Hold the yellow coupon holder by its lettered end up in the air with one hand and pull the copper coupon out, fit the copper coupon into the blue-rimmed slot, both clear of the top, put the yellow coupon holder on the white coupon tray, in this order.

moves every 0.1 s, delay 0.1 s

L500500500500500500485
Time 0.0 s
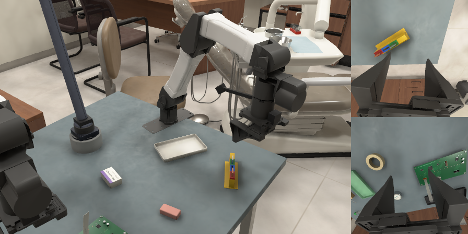C531 R424635365499600502575499566075 L550636445499600500575501566075

L500500501497502499500
L500500502493506498500
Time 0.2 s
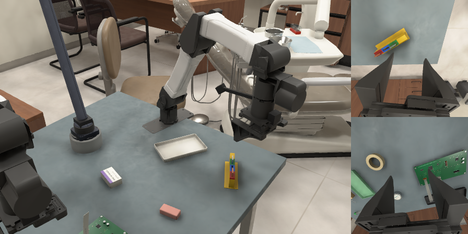C531 R424635365499600502575499566075 L550636445499600500575501566060

L498501503489513496500
L497502503484519495500
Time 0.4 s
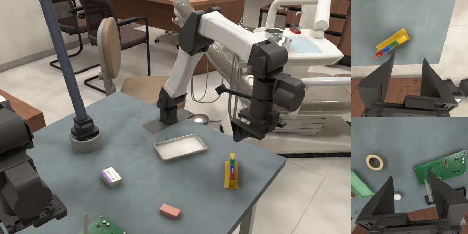C531 R424635365499600502575499566075 L550637446500600494580503560060

L496504503481523494500
L495507504479524493500
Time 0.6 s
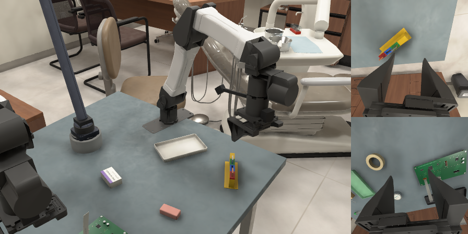C531 R424635365499600502575499566075 L549638446502598483588507547060

L494508504479526493500
L493509504479526493500
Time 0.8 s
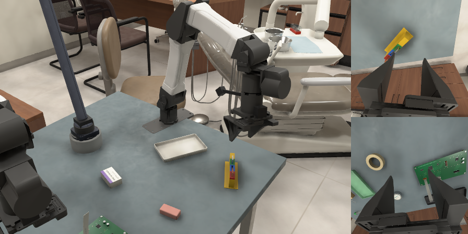C531 R424635365499600502575499566075 L548640447502596473593508536060

L493509504479527493500
L492510504478527492500
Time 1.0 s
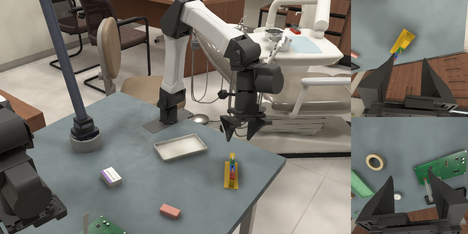C531 R424635365499600502575499566075 L547642448499590457599507513060

L493508503480524493500
L494506502484519494500
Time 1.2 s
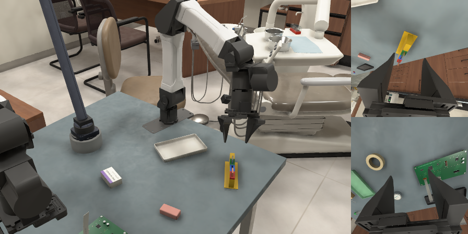C531 R424635365499600502575499566075 L545643449496586449600505500060

L497502501489512496500
hold
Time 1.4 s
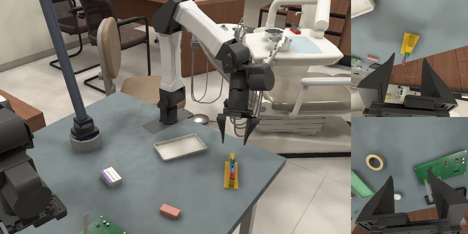C531 R424635365499600502575499566075 L544645449492580441599501487060

hold
L499501500
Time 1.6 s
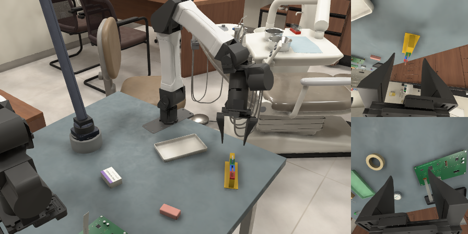C531 R424635365499600502575499566075 L544645449491580440599500486060

L498507497500501500500
L497515494
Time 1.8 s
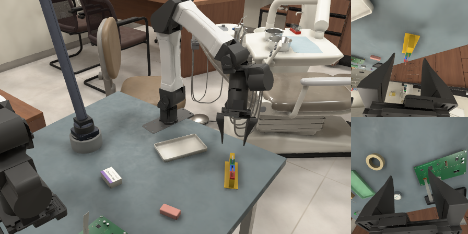C531 R424635365499600502575499566075 L544645449491580440599500485060

L499522491501500500500
L498528491501500501480
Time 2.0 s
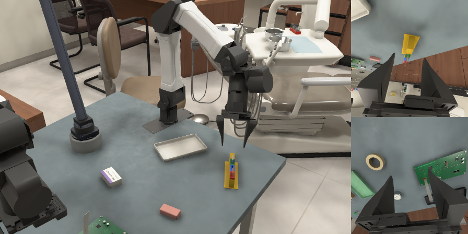C531 R424635365499600502575499566075 L544648447491579440599499485060

L497528492501500501500
L497525495
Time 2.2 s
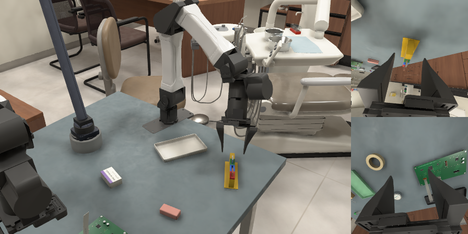C531 R424635365499600502575499566075 L544653445491579440599500485040

L497520496
L497516497501500500500
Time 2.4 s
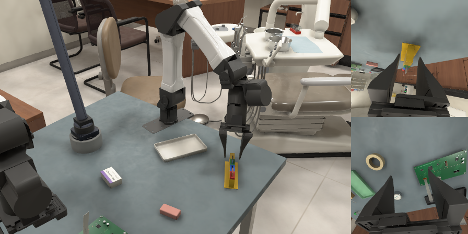C531 R424635365499600502575499566075 L543656444491579440599500485040

hold
hold
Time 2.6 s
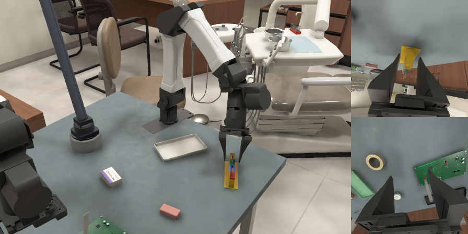C531 R424635365499600502575499566075 L543658444491579440599499484040

hold
L498505502501499501460
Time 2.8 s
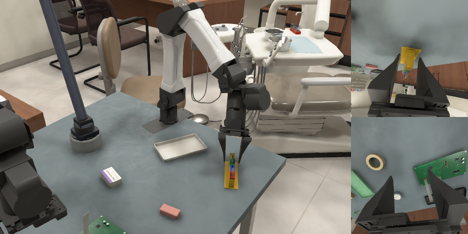C531 R424635365499600502575499566075 L543658444491579440599499484040

hold
L498505501
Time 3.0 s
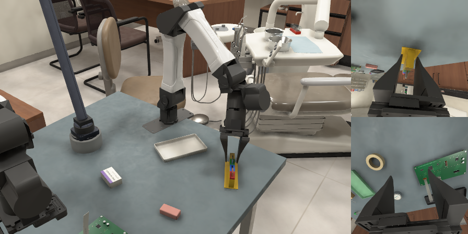C531 R424635365499600502575499566075 L543658444491579440599500485014

hold
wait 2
R500486499499498497460 L497491498499502499500
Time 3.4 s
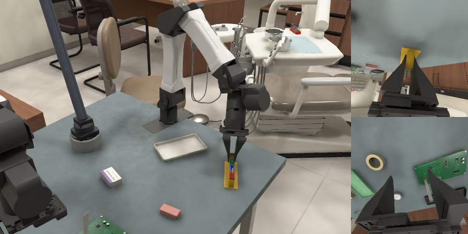C531 R424635365499600502575499566075 L543658444491579440599500485013

R500470499498495494460 L494478495498504499500
R501452499495492490466 L491464493498507498500
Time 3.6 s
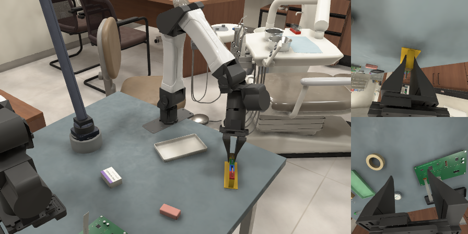C531 R423633366500600502574498567051 L542657444490580440599500484013

R503442501492489486500 L490455490496508497500
R510442510490484482500 L485452489496511497500
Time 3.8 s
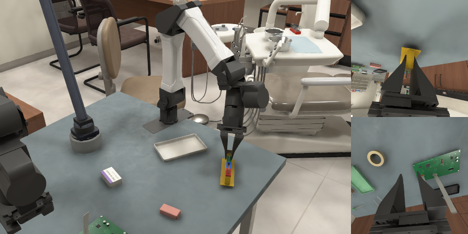C531 R424624365506600499570496571028 L540652444487580442598501480013

R519449520490479480500 L477454489496514498500
R529466531496475483500 L468460489497519499500
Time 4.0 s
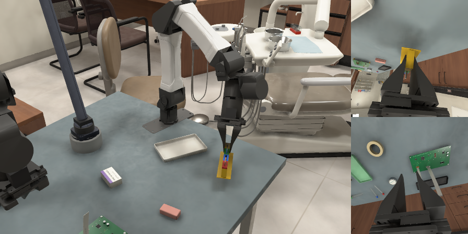C531 R426614367519598494562493578028 L537644443485580442596499474013

R538482539502473487500 L459465488497524499500
R541492543503472488500 L454471487498527499500
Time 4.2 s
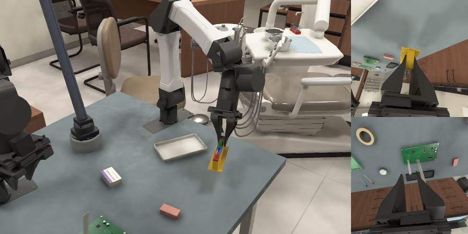C531 R431609371528596494551491585028 L532640442480580443594499466013

R542495545501471486500 L451475486498528500500
R543497545498472483500 L451477486498528500500
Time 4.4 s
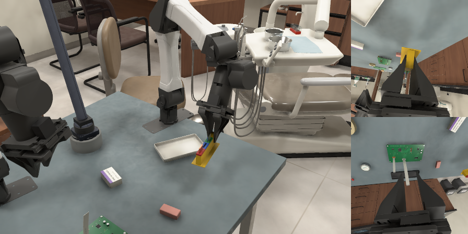C531 R440608381536593504530485594028 L522635439469580449585499447013

R543500546497472482500 L452478486498527501500
R542501546497473481500 L455481487498525501500
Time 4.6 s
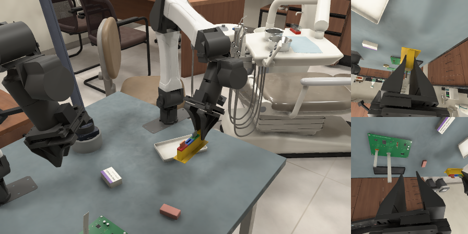C531 R447607387543590508516484597028 L515632438463580453577499436013

R542500546497473481500 L461484489499522501500
R543502547498473482500 L469487492499517501500
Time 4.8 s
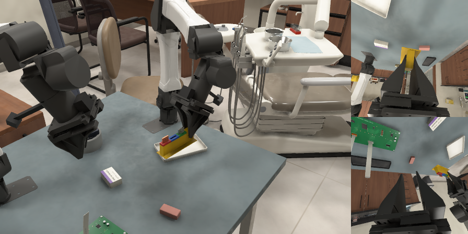C531 R455608395551585514497485599028 L507629436456580460566498425013

R543504547498473483500 L477489494499512501500
R539504544498475484500 L486492496498507501500
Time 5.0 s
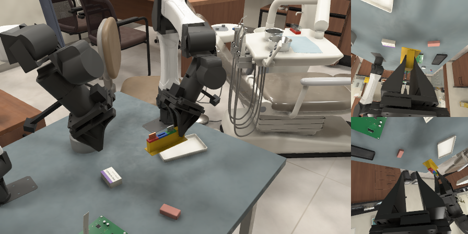C531 R465608405560577524475490596028 L500626434451580466556499417013

R533505539498478487500 L493494497
R525506530499483491500
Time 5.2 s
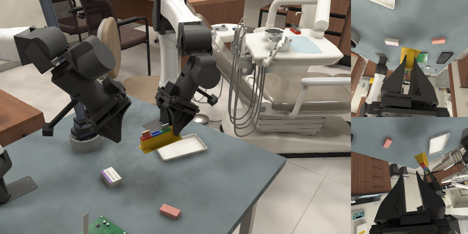C531 R471608411563572530463494593028 L499626434450580467553498415013

R517506522500488494500
R509505513500493497500
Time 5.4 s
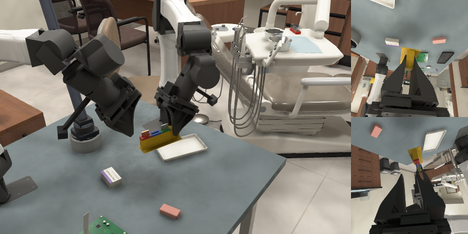C531 R477608418564567537451499587028 L498626434450580467553498415013

hold
R502505504
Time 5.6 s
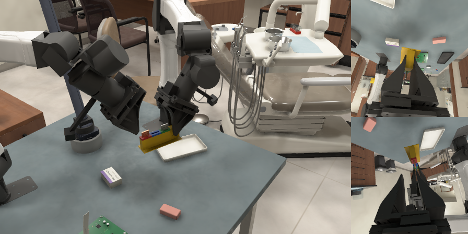C531 R478608420565566539448500586028 L498626434450580467553498415013

hold
R501504504501498500492
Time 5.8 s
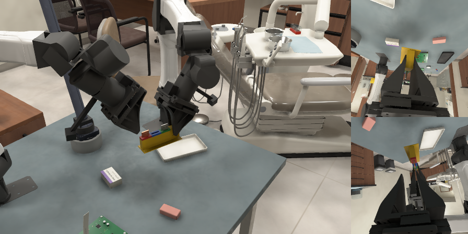C531 R478608420564566539448500586028 L498626434450580467553498415013

R502503506502498498500
R502502510503499496500
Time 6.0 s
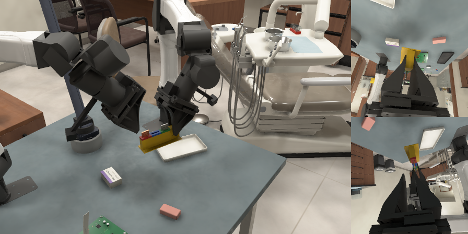C531 R479608420565565539448500585020 L498626434450580467553498415013

R504504515504498494500
R506506519505497492500
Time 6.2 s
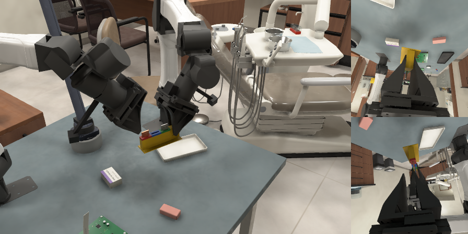C531 R479609421566564540448500585020 L498626434450580467553498415013

R509510517505498494500
R508513513
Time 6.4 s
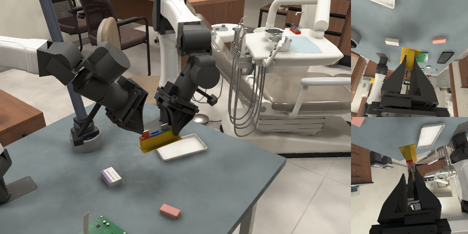C531 R482612425568559543447500585020 L498626434450580467553498415013

R506512508
R503512505
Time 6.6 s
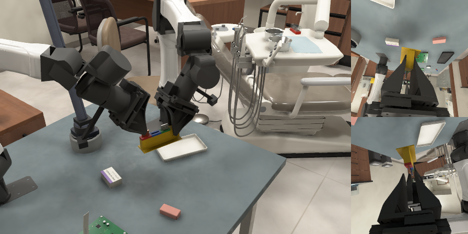C531 R483613426569557544446500584020 L498626434450580467553498415013

R502511502
hold
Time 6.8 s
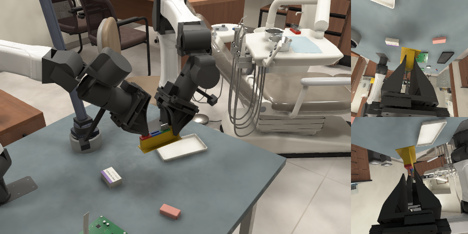C531 R483614426570557544446500584020 L498626434450580467553498415013

R500507502
hold
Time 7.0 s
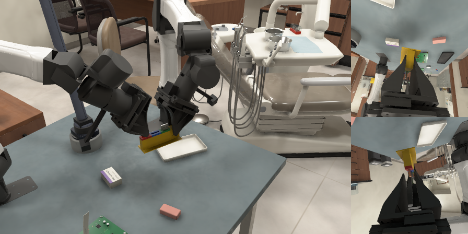C531 R483615426569557544446500584020 L498626434450580467553498415013

R500505502501500501480
R500502501500500500500
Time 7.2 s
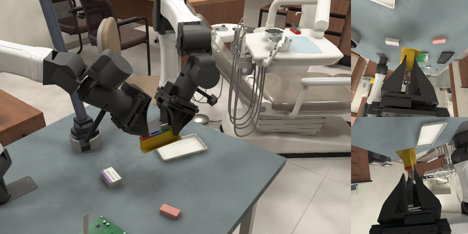C531 R483615426569557544446500584007 L498626434450580467553498415013

R500499500500500499500
R501498499 L496496498499502502500
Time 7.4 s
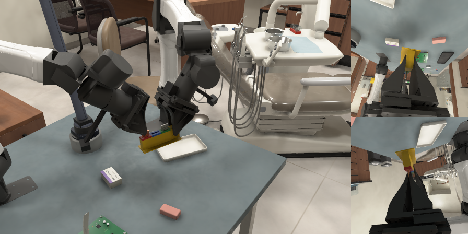C531 R483615426569557544446500584002 L498626434450580468553498415013

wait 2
R504484502499499494500 L501501502501501499500
R507471503499499489500 L504505506504499497500
R508464502500499489500 L504506507
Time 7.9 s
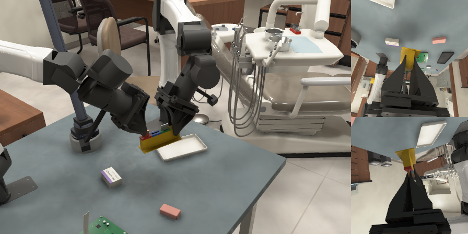C531 R483614427570556544446501584002 L499626434451581468553498415013

R507461502
R506462502500499491500 L502505505
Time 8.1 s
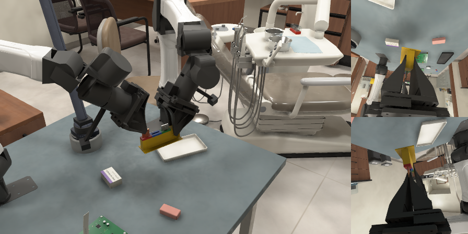C531 R483612426570556544446501584002 L499626434451581468553498415013

R506466502500499493500 L502504504502500499500
R503471500500499496500 L501501502501500500500
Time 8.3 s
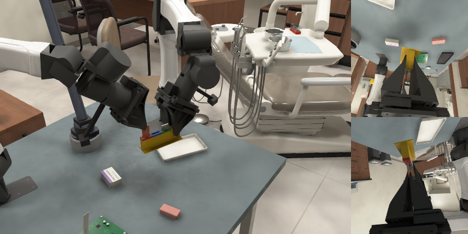C531 R483609426570556544446501584002 L499626434451581468553498415013

R501478500500500498500 L498500501500501500500
R501486501500499499500 L498499500
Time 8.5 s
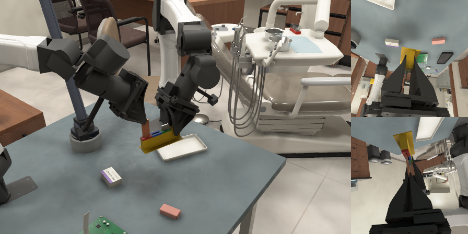C531 R483605426571555544446502584002 L499626434451581468553498415013

R501494500
hold
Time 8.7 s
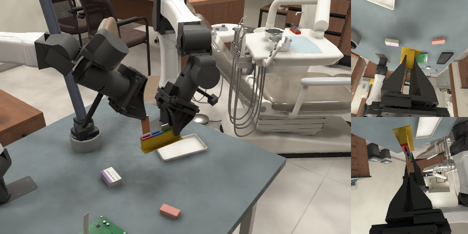C531 R483604426571555544446502584002 L499626434451581468553498415013

hold
R504499502503500496500 L499498500499500500500
R507499504506500492500 L500498499
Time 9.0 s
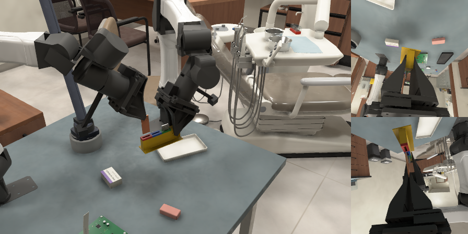C531 R483604426571555544446502584002 L499626434451581468553498415013

R509501507509500489500
R508499507508499490500
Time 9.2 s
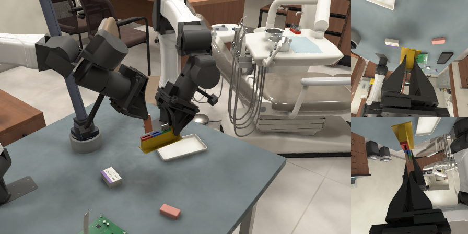C531 R485604427574549546447501585002 L499626434451581468553498415013

R505496504506499492500
R502494502
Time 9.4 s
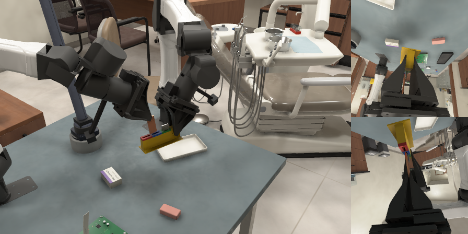C531 R487605428576543548446500584002 L499626434451581468553498415013

hold
hold
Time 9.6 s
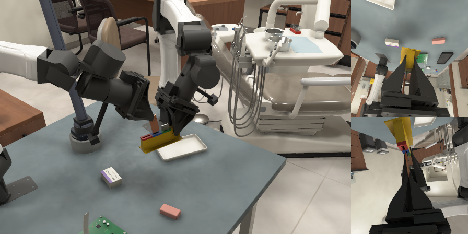C531 R487605429577541549446500584002 L499626434451581468553498415013

R498498502
R498500504500499498500
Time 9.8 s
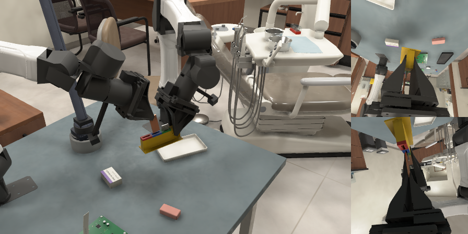C531 R487605429577541549446500584002 L499626434451581468553498415013

R499501504
R499500504
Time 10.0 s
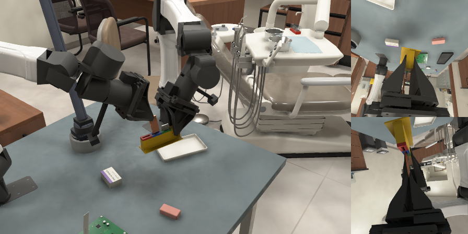C531 R487606429577541549446500584002 L499626434451581468553498415013

R499500504500500498500
R498500503
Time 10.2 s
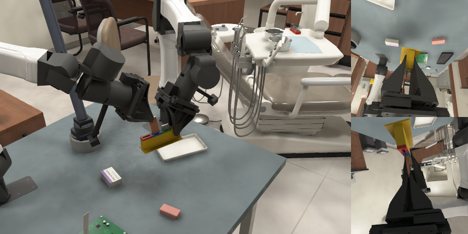C531 R487606429577541549446501584002 L499626434451581468553498415013

hold
hold
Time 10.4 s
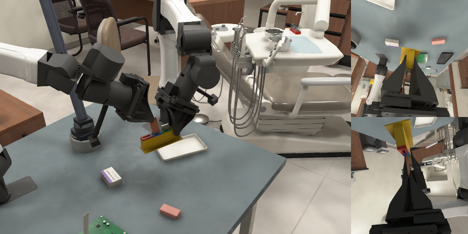C531 R487606429577540549446501584002 L499626434451581468553498415013

R498500503
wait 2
R495500498
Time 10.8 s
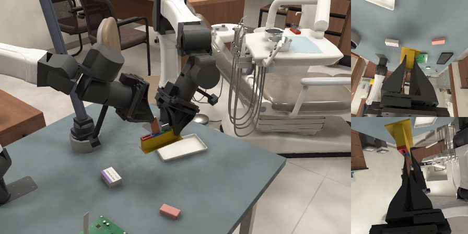C531 R487606430577540549446501584002 L499626434451581468553498415013

R493501495500500501500
R497502498499499502500
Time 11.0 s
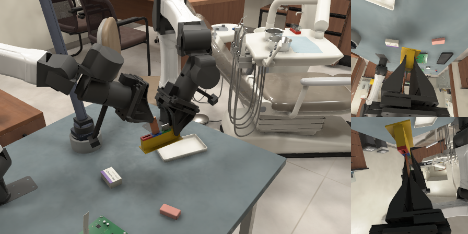C531 R487606429578540549446501584002 L499626434451581468553498415013

R501505501497499504500
R503509502495500509500 L499497498498500500500
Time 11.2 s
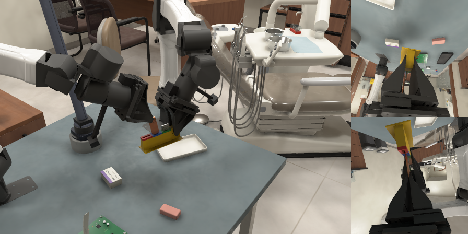C531 R487607429577541549445502584002 L499626434451581468553498415013

R504516501493501514500 L499495497497500501500
R501524502493501516500 L498493496497500501500
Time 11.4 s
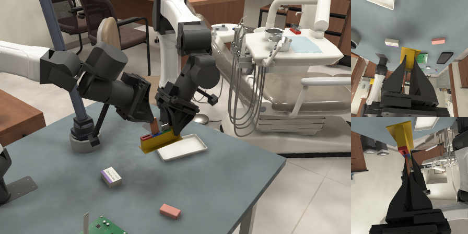C531 R488608429574548547446501584002 L499626434451581467553498415013

R497532502494501516500 L496492495496501502500
R494539500495501514500 L497491495
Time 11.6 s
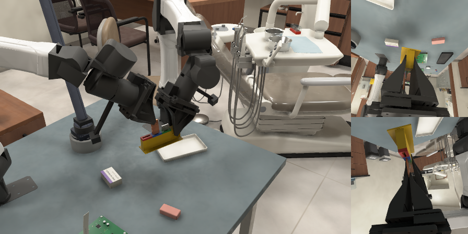C531 R489610430571554545446501584002 L499626434451581467553498415013

R492542499497501512500 L496490494495501502500
R489540498497501512500 L496489493494501502500
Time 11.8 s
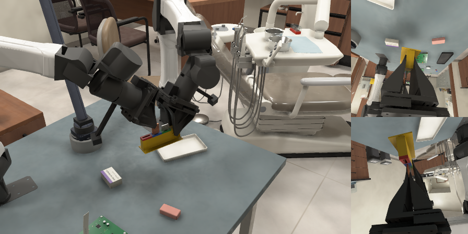C531 R489614430570556544446500584002 L499626434451581467553498415013

R487539498497501512500 L495488493
R487534497 L496488492
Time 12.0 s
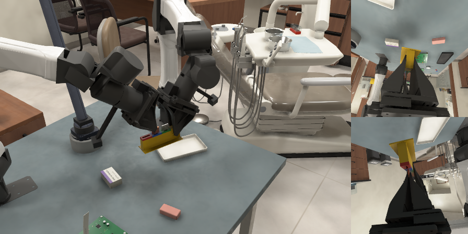C531 R489615430570556544446500584002 L499626434451581467553498415013

hold
hold
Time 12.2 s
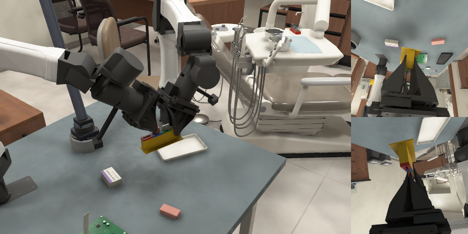C531 R489615430570556544446500584002 L499626434452581468553498415013

R495512499499501505500 L497493496497501501500
R502494500500500498500 L500498500500500500500
R503491500500500497500 L500499500
R503491501 L500499500500500499500
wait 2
R502494500500500498512
R501497499500500499516
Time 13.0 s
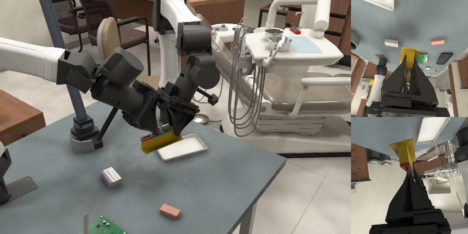C531 R490615430570556544447501585008 L499626434452581468553498415013

hold
R500495500500500499506
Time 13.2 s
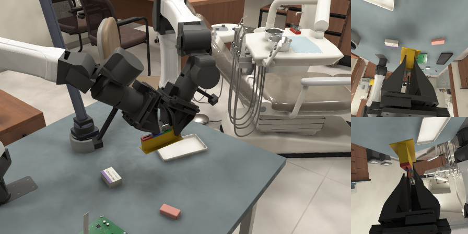C531 R490615430570556544447501585018 L499626434452581468553498415013

R497485496500500498500
R491476492
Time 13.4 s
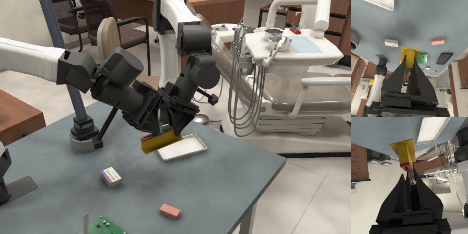C531 R489615430570556544447501585024 L499626434452581468553498415013

R480475486
R470481482500500499500
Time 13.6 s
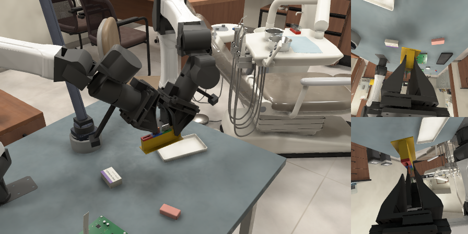C531 R486611427570556544447500585024 L499626434452581468553498415013

R464486479
R463493479
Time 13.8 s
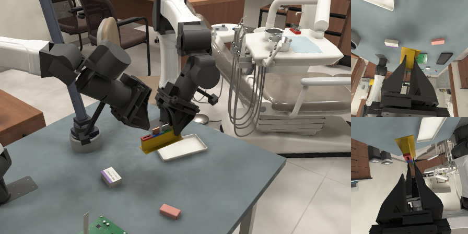C531 R481607423572555543447502585024 L499626434452581468553498415013

R473499486500499501500
hold
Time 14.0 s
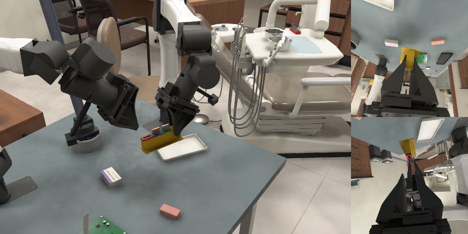C531 R475606420572555543447502585024 L499626434452581468553498415013

R494504499
hold
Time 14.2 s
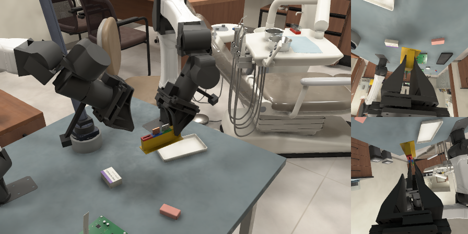C531 R475607420571555543447502585024 L499626434452581468553498415013

L502499502
L508501509
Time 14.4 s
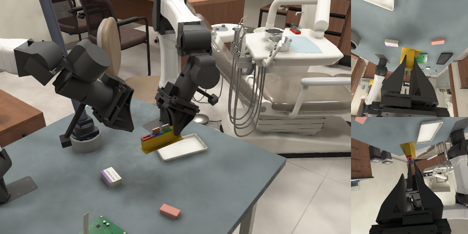C531 R475607420571555543447502585024 L500626435452582468553498415013

L515503519
L525508533500499500500
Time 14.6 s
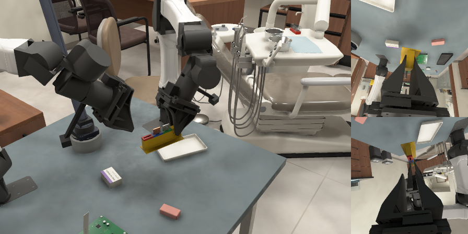C531 R475607420571555543447502585024 L502627437452582468553498415013

L529511543500498500500
L526516549
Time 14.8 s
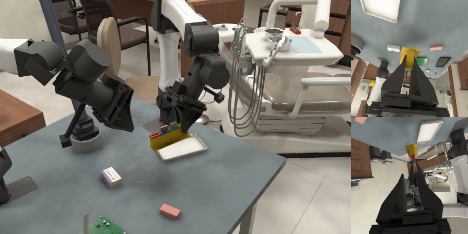C531 R475607420571555543447502585024 L508629445454583468555498416013

L519522550498499501500
L511530546497499502500
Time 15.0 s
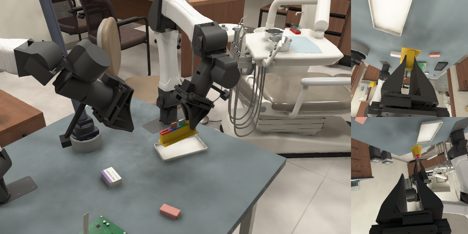C531 R475607420571555543447502585024 L513633454454583468555498417013

L506535541496499502500
L501533530496499502500
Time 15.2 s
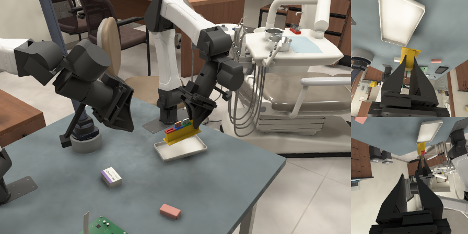C531 R475607420571555543447502585024 L515640463454582467556498417013

L497527519496499502500
L497515508
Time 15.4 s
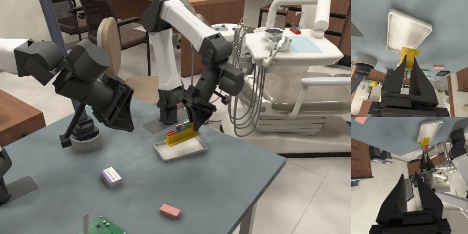C531 R475607420571555543447502585024 L515645467453582466556497417013

L497506502497500501500
hold
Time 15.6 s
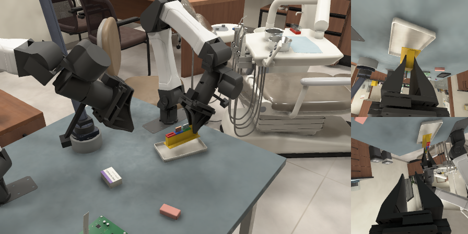C531 R475607420571555543447502585024 L515648468453581465556497417013

hold
L499504500498500501500
L498509502499500501500
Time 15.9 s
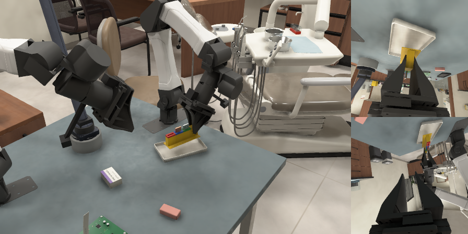C531 R475607420571555543447502585024 L515648468453581465556497417013

L497514504
L496517504499500502500
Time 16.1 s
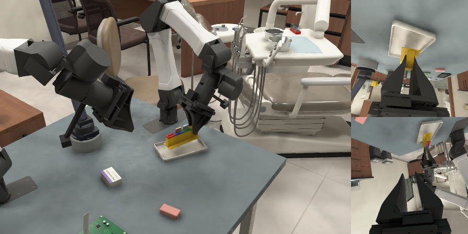C531 R475607420571555543447502585024 L515649469453581465556497417013

L497517503
L497515501
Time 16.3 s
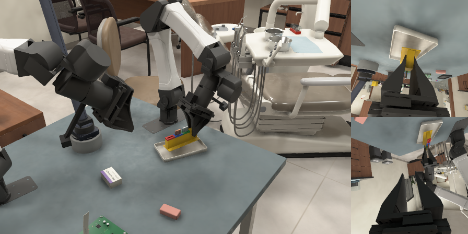C531 R475607420571555543447502585024 L514653470453581466556498417013

L498513500
L498512499
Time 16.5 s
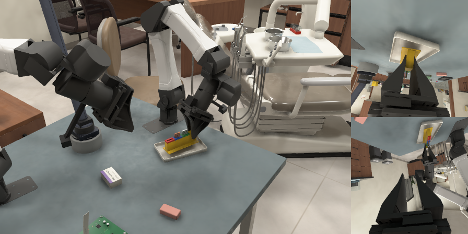C531 R475607420571555543447502585024 L514655470452581466556498417013

L498510499
L499508499
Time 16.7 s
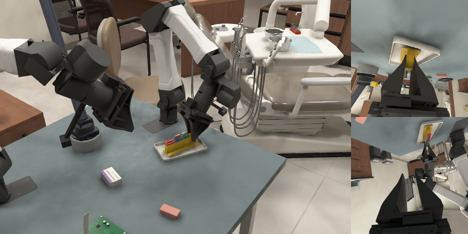C531 R475607420571555543447502585024 L514657470452581465556498417013

L499507500500500501500
L499506500
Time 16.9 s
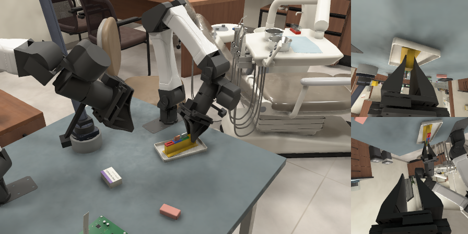C531 R475607420571555543447502585024 L514658470452580465556498417013

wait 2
L501503499500500500517
L501500498500500499521
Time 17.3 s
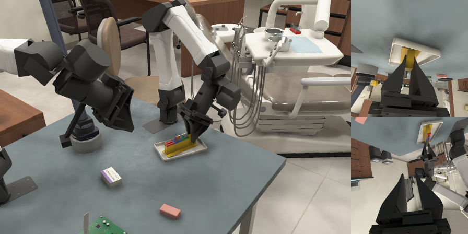C531 R475607420571555543447502585024 L514658470452580465556498417013

hold
L502500498499500499500
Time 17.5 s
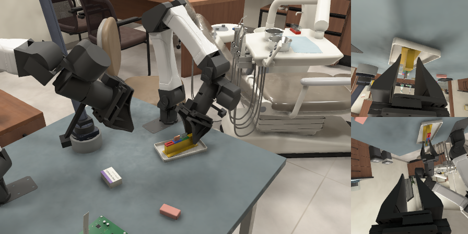C531 R475607420571555543447502585024 L513657470451580465556498417034

L503500498
L503499498499500499511
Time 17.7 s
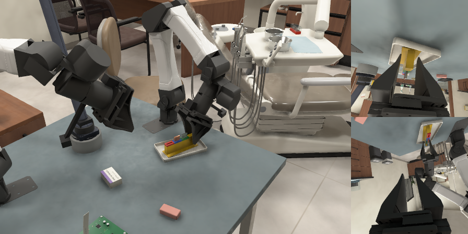C531 R475607420571555543447502585024 L513657470451580465556498417034

L505492499499500498500
L508484500499501497500
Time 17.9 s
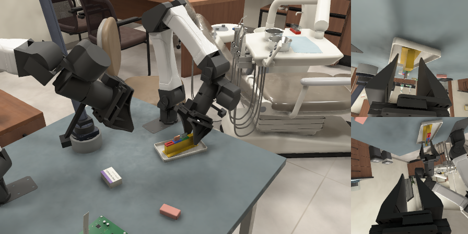C531 R475607420571555543447502585024 L514657470451580465557498418045

L510473502
L511465504499500497500
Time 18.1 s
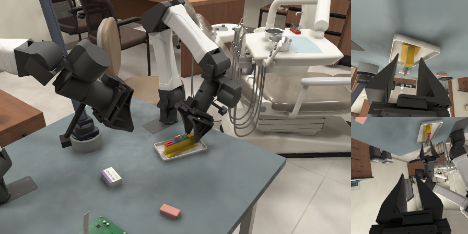C531 R475607420571555543447502585024 L515653471452581465556497417045

L512459507500500498500
L514458509501500498500
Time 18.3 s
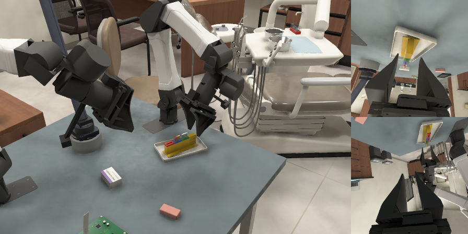C531 R475607420571555543447502585024 L517646472453581465556497417045

L513464508499499495500
L510474506498498493500
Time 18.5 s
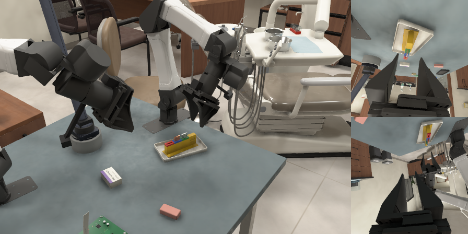C531 R475607420571555543447502585024 L519639473455582464557496418045

L506485504498499494500
hold
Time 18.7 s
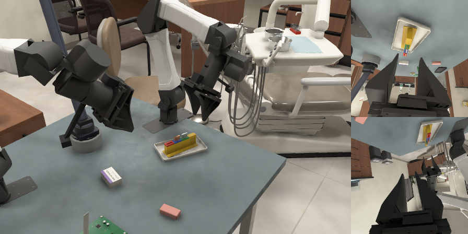C531 R475607420571555543447502585024 L520636474458583463558492419045

hold
hold
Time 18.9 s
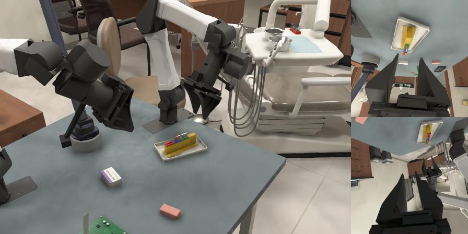C531 R475607420571555543447502585024 L520636474458583462558492419045

hold
hold
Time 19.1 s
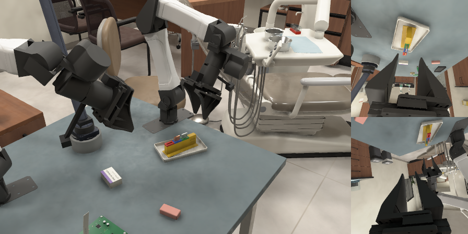C531 R475607420571555543447502585024 L520636474458583462558492419045

hold
hold
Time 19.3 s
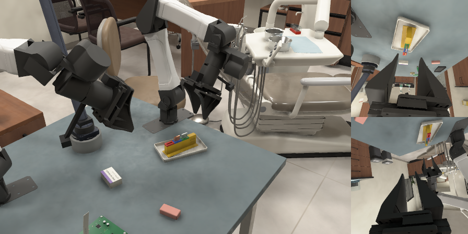C531 R475607420571555543447502585024 L520636474458583462558492419045

hold
hold
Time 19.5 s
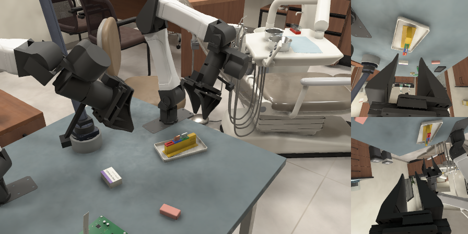C531 R475607420571555543447502585024 L520636474458583462558492419045

done
